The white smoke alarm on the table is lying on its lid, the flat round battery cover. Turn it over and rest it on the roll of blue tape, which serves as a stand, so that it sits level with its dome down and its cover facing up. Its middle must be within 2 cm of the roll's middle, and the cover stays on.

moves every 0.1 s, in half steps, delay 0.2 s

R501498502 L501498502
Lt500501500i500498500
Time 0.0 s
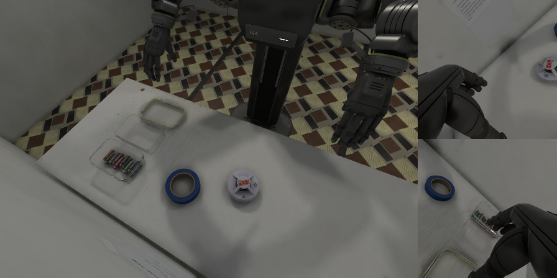C556 R461604380500600500452500412081t513490603i518589604m503590605r489590602l476588586e440558470 L569598316500600500548500588081t513510603i518411604m503410605r489410602l476412586e651562363

Lt500507497i500492496m500495498r500498499
Lt500514493i500488493m500490494r500492496l500496497
Lt499517489i500483489m500482488r500486492l499491493
Lt499515488i500484488m500487490r500485490l498485486
Lt499508492m500491493
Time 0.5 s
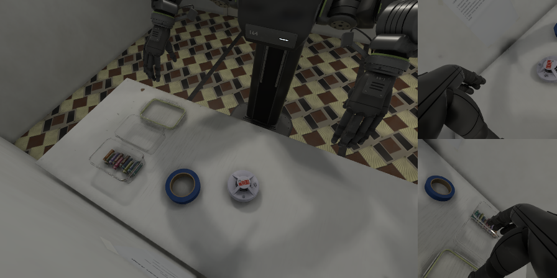C556 R461604380500600500452500412081t513490603i518589604m503590605r489590602l476588586e440558470 L569598316500600500548500588081t513516601i518407602m503406603r489407601l476412585e651562363

Lt501504495i500493493m500494495r500494495l499491491
Li500497496m500496497r500495495
Ll499497497
Rt500499500i500502500 Ll499497496
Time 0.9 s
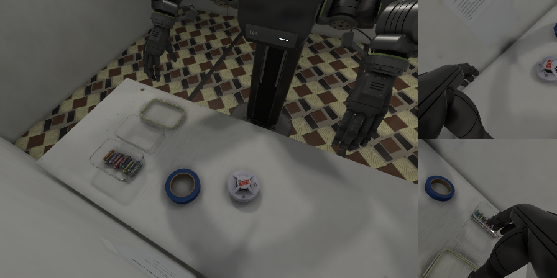C556 R461604380500600500452500412081t513490603i518589604m503590605r489590602l476588586e440558470 L569598316500600500548500588081t512531589i518390591m503391592r489392591l475399574e651562363

Rt500493497i500508496m500505498r500502499 Ll499497496
Rt499487493i500511494m500512494r500508496l500504497
Rt500483489i500517489m500516490r500512493l499510493
Rt499486489i500516489m500515488r500518487l498515486
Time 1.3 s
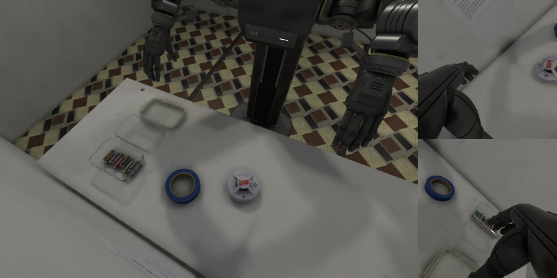C556 R461604380500600500452500412081t512488603i518590604m503590605r489590602l476588586e440558470 L569598316500600500548500588081t513531589i518390589m503389591r489389588l475397572e651562363

Rt499491492i500512491m500511491l498513488
Ri500509492
Rt501498498i500506494r500504497
Ri500505495l499503496
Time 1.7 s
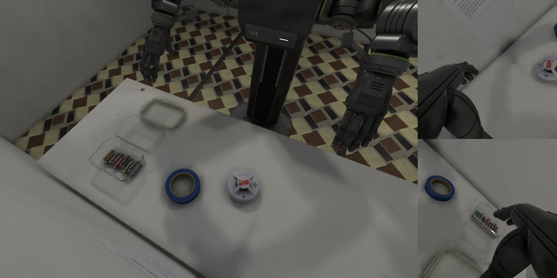C556 R461604380500600500452500412081t512471591i517605596m503608593r489607591l475600576e440558470 L569598316500600500548500588081t513531589i518390589m503389591r489389587l475396571e651562363

Ri500504494 L492508501500498500500
Ri501504495l499503496 L475520498500496500500
L452538494500492500500
Ri500499500 L433554491500488500500
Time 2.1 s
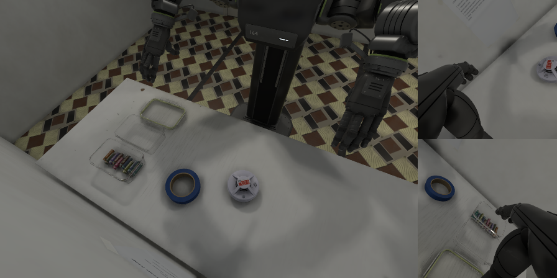C556 R461604380500600500452500412081t513469589i517610592m503611591r489611588l475602574e440558470 L568598316500600500548500588081t513531589i518390589m503389591r489389587l474396571e651562363

Ri500498501 L419566489498486501500
Rl499503497 L412574488498484501500e408498448
L408580487498484501500
Rl500502497 L405582486499484503500
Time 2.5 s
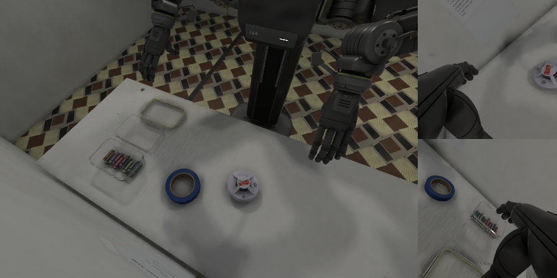C556 R461604380500600500452500412081t513469589i518610590m503611591r489611588l475603573e440557470 L556608314501600500541499591081t513531589i518390589m503389591r489389587l474396571e641558357

L405584486499484503500
L408586487499484503500
L409588486498484501500e381530470
L412590488498482501500e381538477
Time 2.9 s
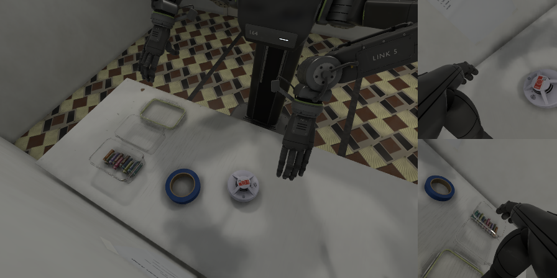C556 R461604380500600500452500412081t513469589i518610590m503611591r489611588l474605569e440557470 L540623311500600501532499595081t513531589i518390589m503389591r489389587l474396571e623560349

L419588489498482501500e386546483
L431584490498484501500e402550490
L447572492499486503500e420546495
L461558495497488503500
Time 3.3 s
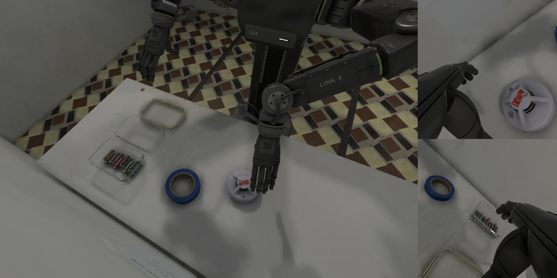C556 R461604380500600500452500412081t513469589i518610590m503611591r489611588l474605569e440557470 L526636309501600501523499597081t513531589i518390589m503389591r489389587l474396571e602566344

L475538498
L488520498498496501500
hold
hold
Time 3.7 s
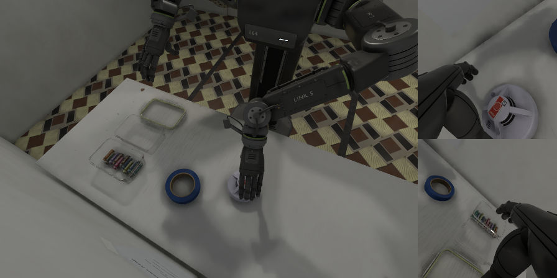C556 R461604380500600500452500412081t513469589i518610590m503611591r489611588l474605569e440558470 L518648308500600500516500599081t513531589i518390589m503389591r489389587l474396571e591572343

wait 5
L504498500
hold
L503498501
hold
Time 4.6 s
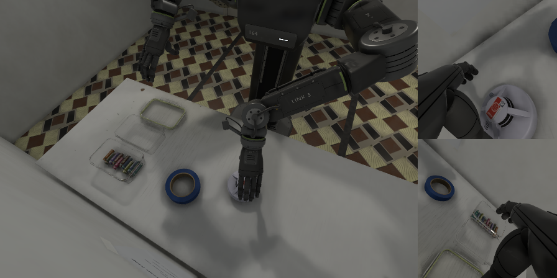C556 R461604380500600500452500412081t513469589i518610590m503611591r489611588l474605569e440558470 L518648307500600500515500599081t513531589i518390589m503389591r489389587l474396571e590573343

hold
L501516502
L501534502
L499552503500498500500
L501560502
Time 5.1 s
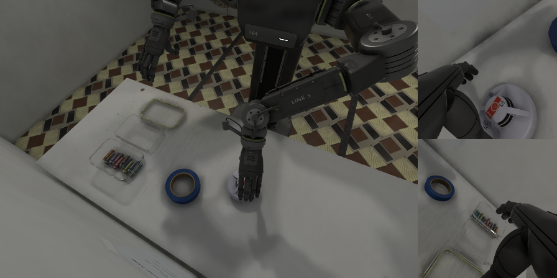C556 R461604380500600500452500412081t513469589i518610590m503611591r489611588l474605569e440558470 L518650307500600500515500599081t513531589i518390589m503389591r489389587l474396571e590573343

L501552502
L501538502
L502522504
hold
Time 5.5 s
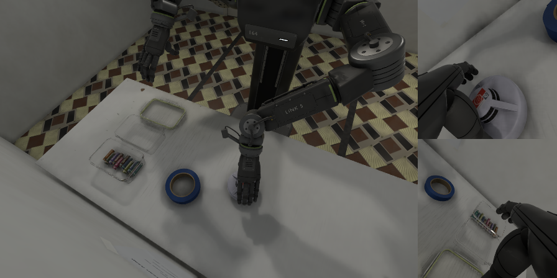C556 R461604380500600500452500412081t513469589i518610590m503611591r489611588l474605569e440558470 L517659307500600500514500599081t513531589i518390589m503389591r489389587l474396571e588579343

L503502501
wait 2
L503500501t499495505i500505504m500505504r500505504l502505505
L503502501
Lt500496504i500504504m500505504r500504504l501505505
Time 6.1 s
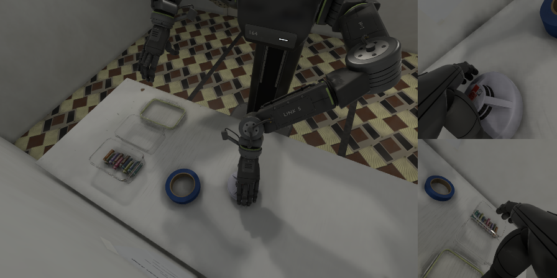C556 R461604380500600500452500412081t513469589i518610590m503611591r489611588l474605569e440558470 L517661308500600500515500599081t513531589i518390589m503389591r489389587l474396571e587581343

Lt500498502i500504503m500505504r500504504l500505505
Li500504503m500505504r500504504l500505504
Lt500499501i500505504m500505504r500505504l500505504
Lt500497502i500504503m500505504r500506504
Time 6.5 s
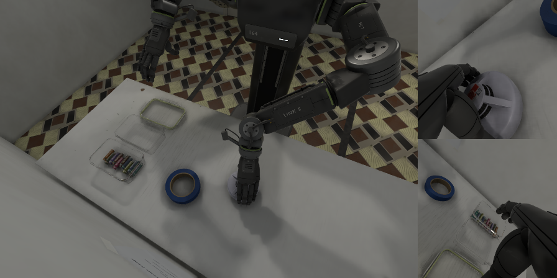C556 R461604380500600500452500412081t513469589i518610590m503611591r489611588l474605569e440558470 L517662308500600500514500599081t513526593i518395594m503395595r489394592l476404579e587582343

Lt500496502i500504503m500505503r500507504l500504503
Lt500495503i500506503m500506503r500506504l500505504
Lt500495503i500505503m500506503r500506503l500505504
Lt500496503i500505503m500505503r500505503l500505503
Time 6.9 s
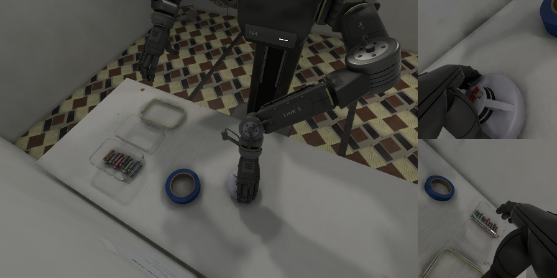C556 R461604380500600500452500412081t513469589i518610590m503611591r489611588l474605569e440558470 L517662308500600500514500599081t513523596i518400598m503401600r489401597l476409583e587582343

Lt500496503m500505503r500506503l500504502
Lt500496502i500504502m500505502r500505502l500501501
Lt500499500i500501500m500501500l500498499
Lt500494502i500503501m500502500
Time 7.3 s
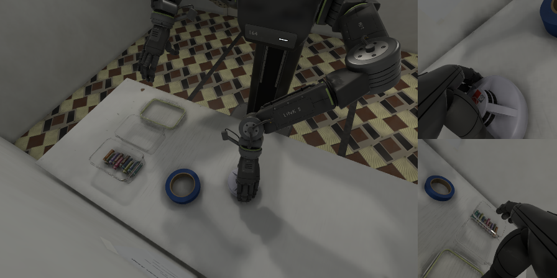C556 R461604380500600500452500412081t513469589i518610590m503611591r489611588l474605569e440558470 L517662308500600500514500599081t513519599i518405601m503406603r490407601l476415587e587582343

Lt500489503i500506502m500504500r500502501
Lt500487504i500507503m500505501r500503501
Lm500506501
Lt498492502i500508503
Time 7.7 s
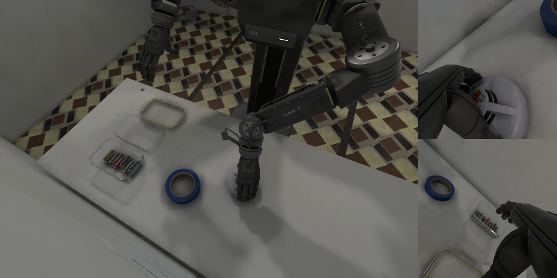C556 R461604380500600500452500412081t513469589i518610590m503611591r489611588l474605569e440558470 L517662308500600500515500599081t513515600i518406601m503407603r489410602l476413587e587582343

Lm501507501
Lr501504501
hold
L502494499501500502500
L502482499504498505500e504488500
L502470499508498509500
L503462501513494516500
L503456501521492524500
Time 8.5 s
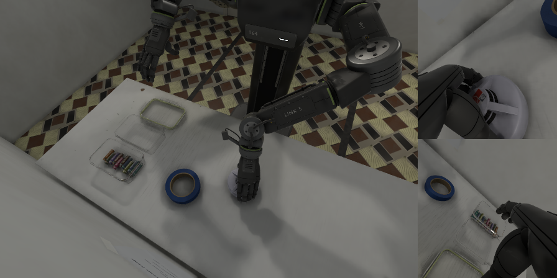C556 R461604380500600500452500412081t513469589i518610590m503611591r489611588l474605569e440558470 L517661308500600501514499599081t513514601i518406601m503406603r490410602l476413586e588581343

L504452500528490529500t497493502i499508503
L504450498530490531500
L502448499531490532500
L500448500532488534500e542498497
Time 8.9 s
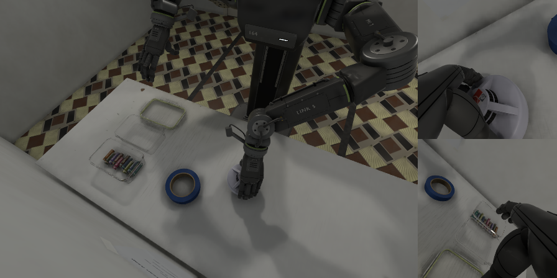C556 R461604380500600500452500412081t513469589i518610590m503611591r489611588l474605569e440558470 L517654308487598512511490599081t513514601i518406601m503406603r490410602l476413586e594579342

L498448501534488533500
R503498497497500499500 L497450503534488533500
R505496487495498493500 L495452504532488534500
R510494472490494487500 L495454504532488534500
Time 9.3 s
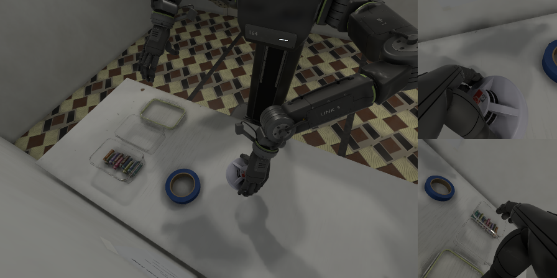C556 R461604380500600500452500412081t513469589i518610590m503611591r489611588l474605569e440558470 L516645308467590529508472596081t512515601i518406602m503406603r490410602l476413586e602578341

R512492458487492479500 L495454504532490534500
R516490445483490475500 L494456507532490534500
R520486435479488470500 L492458508534488533500t499493501i498508502
R523486427475488467500 L491456508534488533500
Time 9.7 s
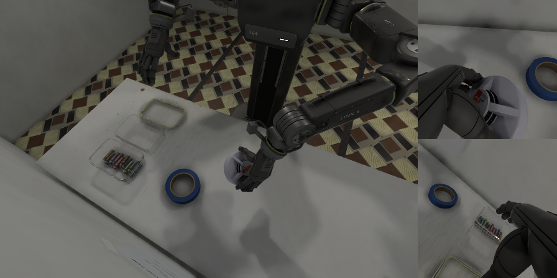C556 R462603375507600496454499411081t513469589i518610590m503611591r489611588l474605569e439558468 L514637309447574542508456589081t512515601i518406602m503406603r490410602l476413586e609581341

R523486423474488465500 L489458509532488534500
R525488420474488463500e495514472 L487458510532488534500e516520502
R525490422474488463500e499518452 L486460513532488534500
R528490423474488465500 L484460513532490534500m501508502r501505501
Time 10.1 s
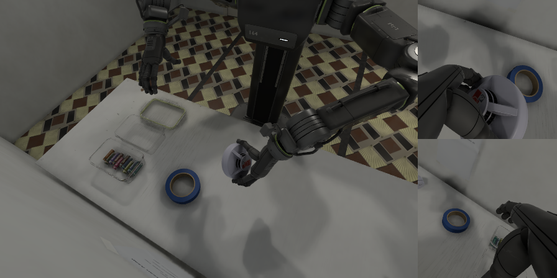C556 R466601362526595485461496408081t513469589i518610590m503611591r489611588l474605569e439561463 L512629311431553550513441580081t512514601i517407601m503406603r489410602l476413586e613585342

R528492423474488465500 L484462513532490534500
R530494427474488463500 L482462514532490534500
R528496429474488463500 L481464517533488532500
R531498435474488463500 L479464518534488533500
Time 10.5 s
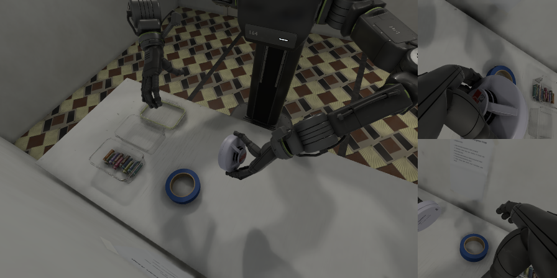C556 R471599348547585475467491406081t513469589i518610590m503611591r489611588l474605569e439564454 L508621313419527553521430568081t513515601i517407601m503407604r489410602l476413586e616588342

R532500438474488463500 L477464518534488533500
R533504445474488463500 L476464519532488534500
R536508452474488465500 L474464520532488534500
R534510462477488466500 L474468522531490532500
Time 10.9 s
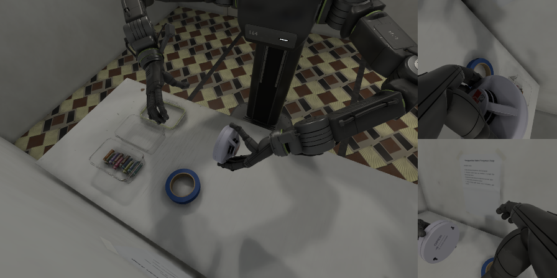C556 R477598337564571469471485406081t513469589i518610590m503611591r489611588l474605569e439574445 L505615315414504550530424557081t513515601i517407601m503407604r489410602l476413586e617594343

R529510470479490470500 L476470519530490531500
R524510481482492473500 L477474518524492527500
R519510490485494480500 L481478517520492522500
R515506494489496485500 L486484513513494516500
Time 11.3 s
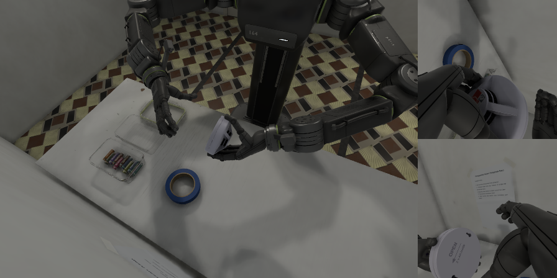C556 R483599328580550466475476406081t513469589i518610590m503611591r489611588l474605569e440589438 L500608318413474541543421543081t513515601i517407601m503407604r489410602l476413586e616600343

L493490509
hold
Lr501506502
hold
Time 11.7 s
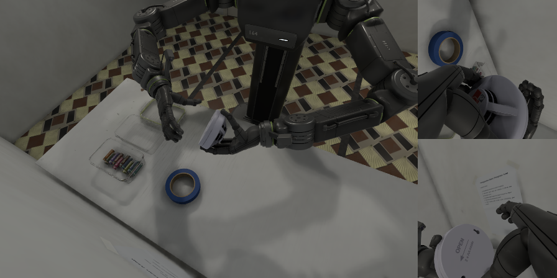C556 R486600326585539465475472407081t513469589i518610590m503611591r489611588l474605569e442598436 L497605320414462535550422537081t513515601i517407601m503407604r489410602l476413586e615604344

hold
hold
hold
R502498506
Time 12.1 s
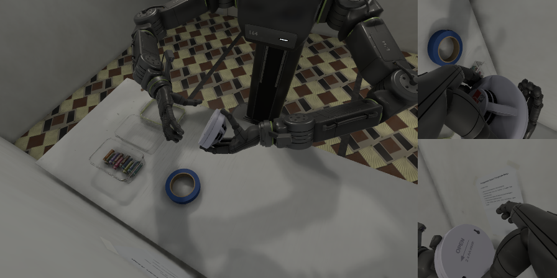C556 R486600326585539465475472407081t513469589i518610590m503611591r489611588l474605569e442598436 L497605320415461535551422537081t513515601i517407601m503407604r489411603l476413586e615604344

hold
hold
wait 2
R516504497
R531510491
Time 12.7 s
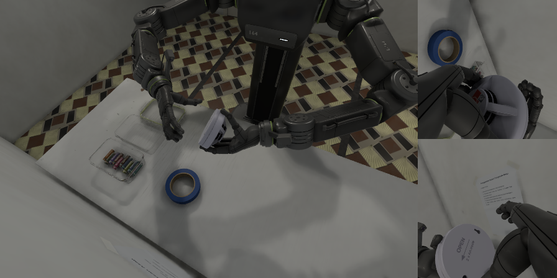C556 R486600326585539465475472407081t513469589i518610590m503611591r489611588l474605569e442598436 L497605320415461535550422537081t513515601i517407601m503407604r489411603l476413586e615604344

R546516485
R549518483e513492470
R544514486e512490473 Li500508503m500507501r501505501
R533510490e509492481
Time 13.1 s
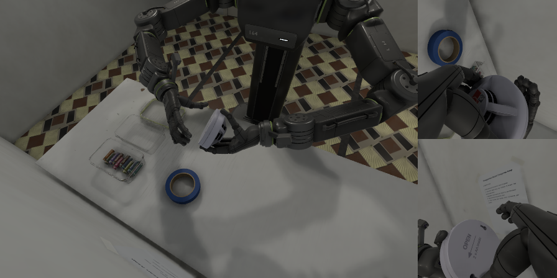C556 R490602325585539465475472407081t513469589i518610590m503611591r489611588l474605569e443599434 L497605320415461535550422537081t513515601i517407601m503407604r489411603l476413586e615604344

R520506496e507498486 L500498504
Re505502491
hold
hold
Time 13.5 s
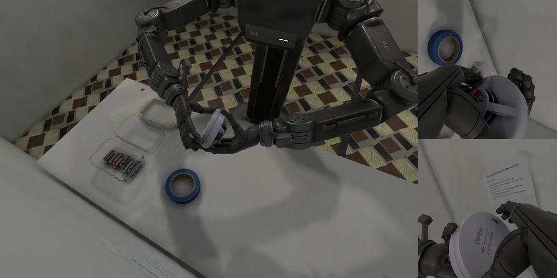C556 R497604322585539465475472407081t513469589i518610590m503611591r489611588l474605569e444597431 L497605320415461535551422537081t513515601i518407602m503407604r489411602l476413586e615604344

hold
R503498501t500502502i500497502m500496502r500496503l501498503
R503500501t500504504i500495504m500494504r500494504l501497505
Rt500504504i500495504r500494504
Rt500503503i500496504m500496504r500495504l501496504
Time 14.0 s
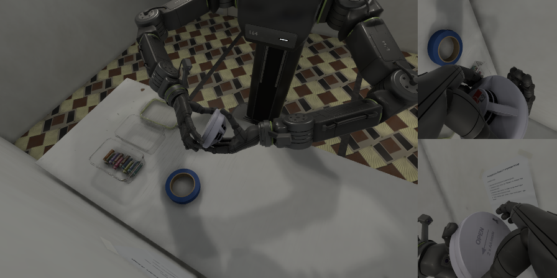C556 R497604322585539465475472407081t513470590i518609591m503609592r489610589l474605570e445597431 L497605320415461535550422537081t513515601i518407602m503407604r489411602l476413586e615604344

Rt500502502i500495504m500496504r500496503l501497504
Rt500502502i500495504m500496504r500496503l501497503
Rt500502501i500494504m500495503r500495503l501498503
Rt500504502i500494504m500494504r500496503l501496503
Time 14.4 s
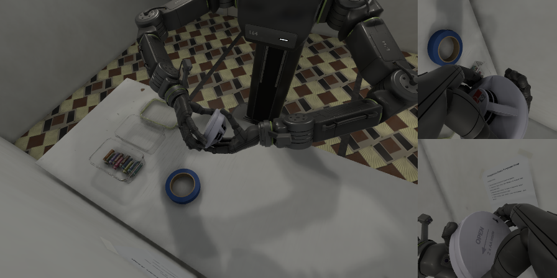C556 R497605322585539465475472407081t513473594i518604595m503604597r489604593l476600575e445597430 L497605320415461535550422537081t513515601i518407602m503407604r489411602l476413586e615604344

Rt500504502i500499500m500494503r500496503l500496504
Rt500504503i500499500m500495503r500496503l500495504
Rt500504503m500495503r500495503l499494505
Rt500504502m500499500r500495503l500491506
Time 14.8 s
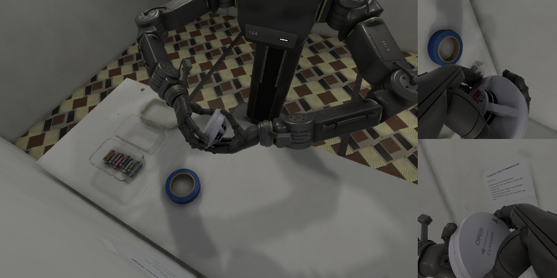C556 R497604322585539465475472407081t513478597i518599598m503597601r490598597l477595581e445597430 L497605320415461535551422537081t512515601i518407602m503407604r489411602l476413586e615604344

Rt500504502i500501500r500495503l500496503
R503498503t500504502m500500499r500495502l500496502
Rt500503502r500500499l500498501
Rt500504502r500501499
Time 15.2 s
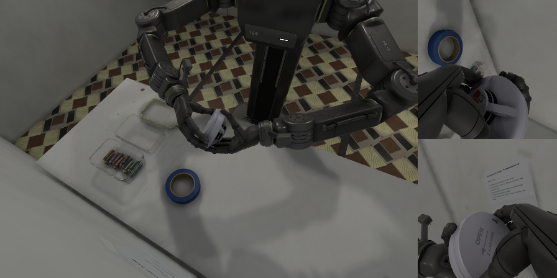C556 R497605322585539465475472407081t513482599i518599598m503597602r489594600l476587586e445597430 L497605320415461535550422537081t512515601i518407602m503407604r489411602l476413586e615604344

Rt500505503l500501500
Rr500501500
Rt500505501i500495502m500497500r500499500l500504498
Rt500511503i500492504m500495501r500498501
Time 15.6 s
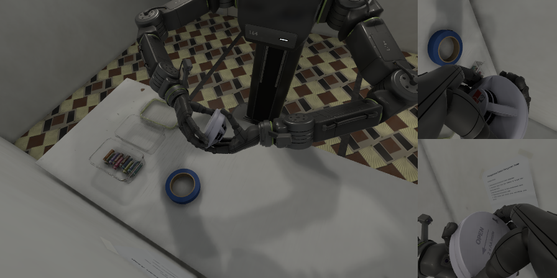C556 R497604322585539465475472407081t513485601i518601598m503598601r489595599l476587586e445597430 L497605320415461535550422537081t512515601i518407602m503407604r489411602l476413586e615604344

Rt500515503i499490504m500494501r501497501
Rm500494502r501497501
Rr501497501
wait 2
L503498501t499497501i499504501m501503501r500502501
R501498502503500501500 L506498499t501500500i500500501m500500501r500500501
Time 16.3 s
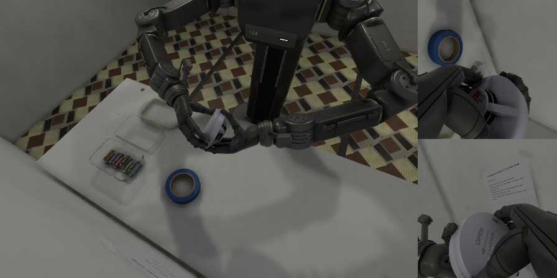C556 R497604322585539465475472407081t513489602i518597599m503596601r489594600l476589585e445597430 L497605320415461535551422537081t512515601i518407602m503407604r489411602l476413586e615604344

R497498503503500503500 L519504494t500501499i500499499m500499499r500499499l500499500
R493498503503500507500 L536510487t500502499i500499499m500499499r500499499l500498499e522508506
R488500503504500514500 L558518478t497502499i500499498m500498498r501498498l500497498e537512510
R487500499506498519500t498512502i500495502m501495501r500497501 L574520470t500503499i500497498m500498498r501498498e544524516
R483506496510498528500 L586520461t503508496i500491494m500490493r500488492l500489491e546534522
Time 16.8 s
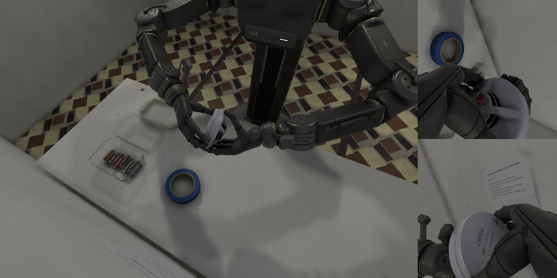C556 R497605322585541466475473407081t513489602i518597599m503596602r489593600l476589585e445595430 L499606319415461534550422537081t513516600i517406601m503405603r489409602l476413586e617605344

R477512492510496535500 L592518456t502508495i500491494m500490492r500489493l499486488e546528522
R469522487513496540500 L587512459m500492494e542522521
R464528483513496540500 L576506463t497503497r500494496e532520519
R459536481514498542500 L558504473t499502498
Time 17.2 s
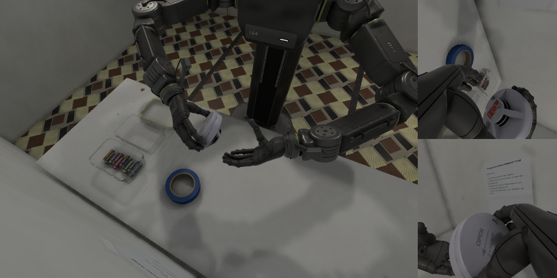C556 R493607321578554469481474405081t512489602i518596599m503596602r489593600l476589585e445589429 L513609312414461534550422537081t514524597i517398596m503397597r489400596l477405580e626609348

R458544479514498542500 L543502479t500501499
R457550477514498542500t501512503m500495501 L526500489m501500500
R459554474514496542500
R460556473514496544500
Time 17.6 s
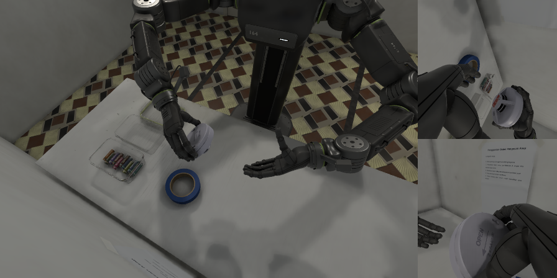C556 R487612318565572475488478403081t512489602i518596599m503596602r489593600l476589585e448584424 L524610307414461535550422537081t512527594i517395594m503394595r489394592l475399574e631611351

R460560473514496544500
R464562476514496544500
R466564477514498542500
R474564479514498542500
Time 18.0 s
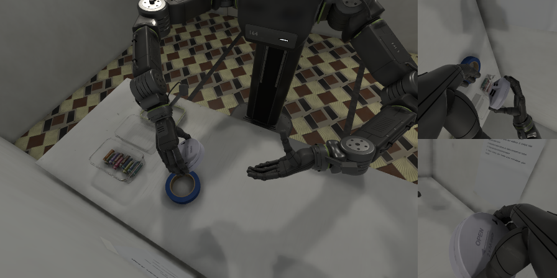C556 R478624313543589485496485401081t513488602i518596599m503596602r489593600l476589585e454584417 L526611306415461535550422537081t513527593i517395594m504394595r489394592l475399574e632612351

R477564482514498542500
R486556487513496540500
R490548491510496535500
R497540497507498527500t499512503i499497502
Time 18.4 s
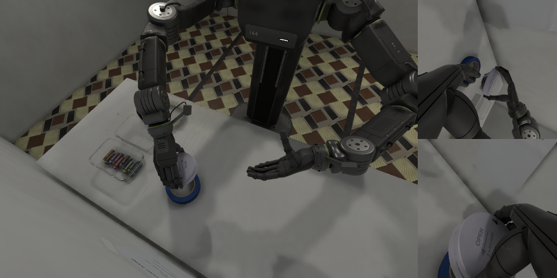C556 R472636309520598494501494400081t513488602i518596599m503596602r489593600l476589585e462585409 L526611306415461535550422537081t513527593i517395594m504394595r489394592l475399574e632612351

R500532500504498520500
R501518502
hold
R499500503501500502500
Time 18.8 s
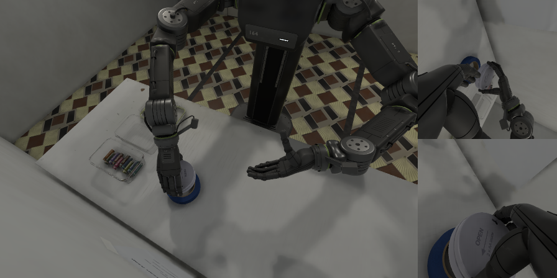C556 R470644307502600499503499400081t513488602i518597600m503596602r489593600l476589585e468587405 L526611306415461535550422537081t513527593i517395594m504394595r489394592l475399574e632612351

hold
hold
hold
hold
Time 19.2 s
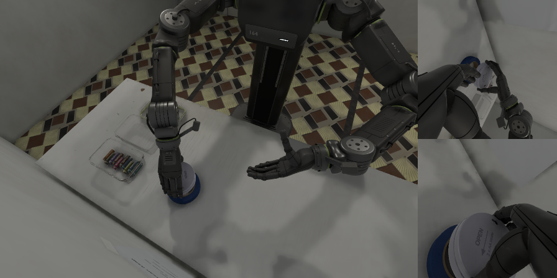C556 R470646307500600500503500400081t513488602i518598600m503596602r489593600l476589585e469588404 L526611306415461535550422537081t513527593i517395594m504394595r489394592l475399574e632612351

hold
R501496506t498512502m501495501
L497496503
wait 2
R500498504
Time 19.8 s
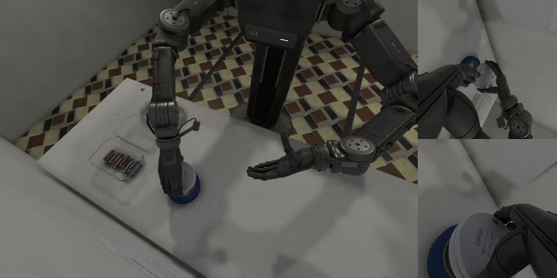C556 R470646307500600500503500400081t512489602i518597600m503596602r489593600l476589585e469588404 L526610306415461535551422537081t513527593i517395594m504394595r489394592l475399574e632612351

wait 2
R502514504
R502530504
R503538503
R503538503
R501528502
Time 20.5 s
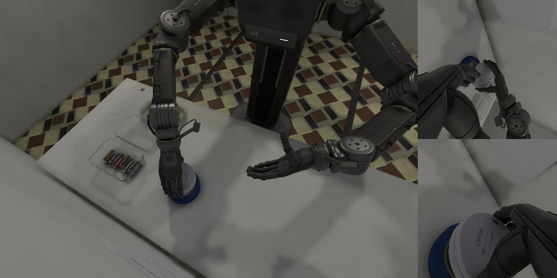C556 R470647307500600500503500400081t512489602i518597600m503596602r489593600l476589585e469589404 L526610306415461535551422537081t513527593i517395594m504394595r489394592l475399574e632611351

R502522504i500497501m500494501r501497501e514514492
R500510504
hold
hold
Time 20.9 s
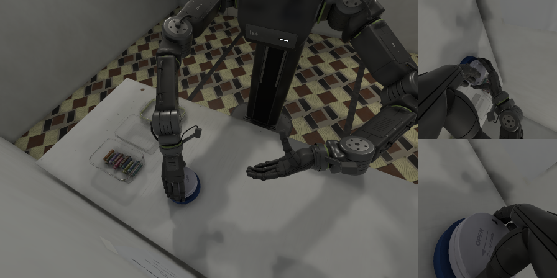C556 R470654307500600500503500400081t512489602i518597600m503596602r489593600l476589585e471593403 L526610306415461535550422537081t513527593i517395594m504394595r489394592l475399574e632611351

L499500503
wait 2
R500498504t500506502i500499501m500497501r500498501
R500494504t501500500i500500501m500500501r500500501
R500482504t500499499i500501499m500501499r500501499l500501499
R500468504t500499499i500501498m500502498r500502499l500502499
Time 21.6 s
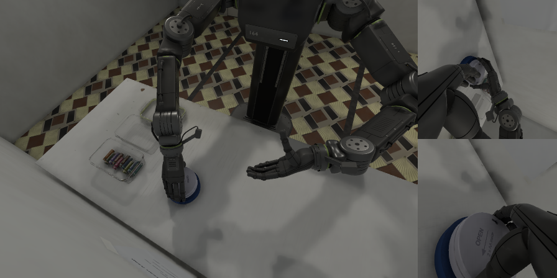C556 R470654307500600500503500400081t512489602i518597599m503596602r489593600l476589585e471593403 L526611306415461535551422537081t513527593i517395594m504394595r489394592l475399574e632612351

R498448505t499498499i500502498m500502498r500503498l500503498
R495432509t499497499i500504498m500503498r500503498l500502498
R489418511t500490495i500508494m500508494r501507495l499511491
R484412513t503488494i500505496m500507495r501507495
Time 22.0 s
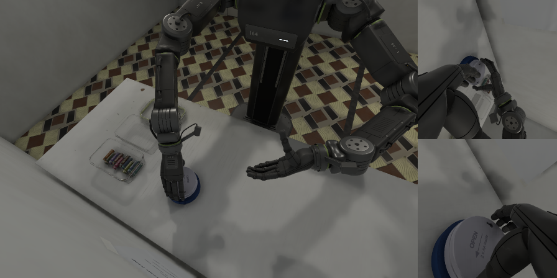C556 R470650307500600500503500400081t513487601i518599598m503598600r489595600l476590584e470590403 L526611306415461535551422537081t513527593i517395594m504394595r489394592l475399574e632612351

R478418516t501490494r500508494e485458515
R477426517t499495496i499500500r500506496l500504496e488460514
R477440517t499498498
R478454516
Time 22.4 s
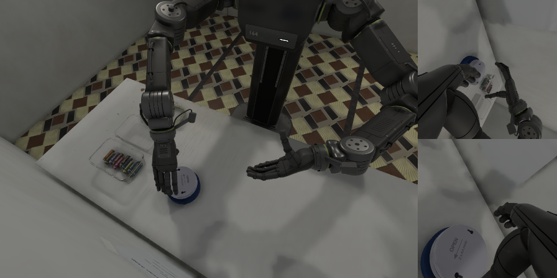C556 R468636308500600500503500400081t514475595i518606593m503605595r490603594l475600576e466582406 L526611306415461535551422537081t513527593i517395594m504394595r489394592l475399574e632612351

R486472513
hold
hold
hold
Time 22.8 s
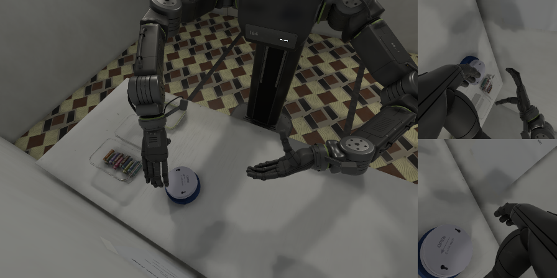C556 R464627310500600500503500400081t513473593i517605594m503605595r490606592l475602573e464577408 L526611306415461535551422537081t513527593i517395594m504394595r489394592l475399574e632612351

hold
hold
hold
hold
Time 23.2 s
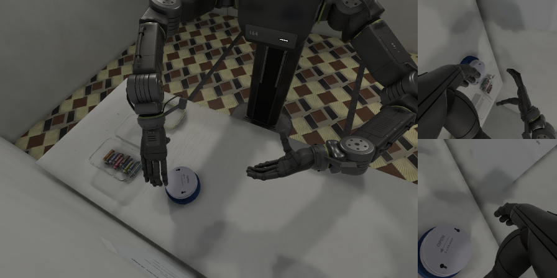C556 R464627311500600500503500400081t513473593i517605594m503605595r490606592l475602573e464577408 L526611306415461535551422537081t513527593i517395594m504394595r489394592l475399574e632612351

hold
hold
hold
hold
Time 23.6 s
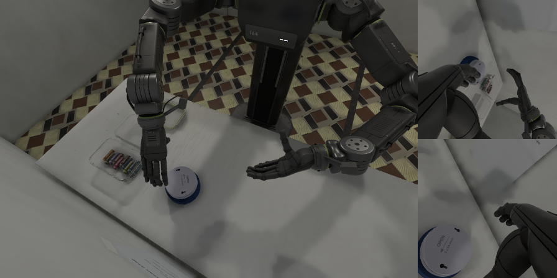C556 R464627311500600500503500400081t513473593i517605594m503605595r490606592l475602573e464577408 L526611306415461535550422537081t513527593i517395594m504394595r489394592l475399574e632612351

done
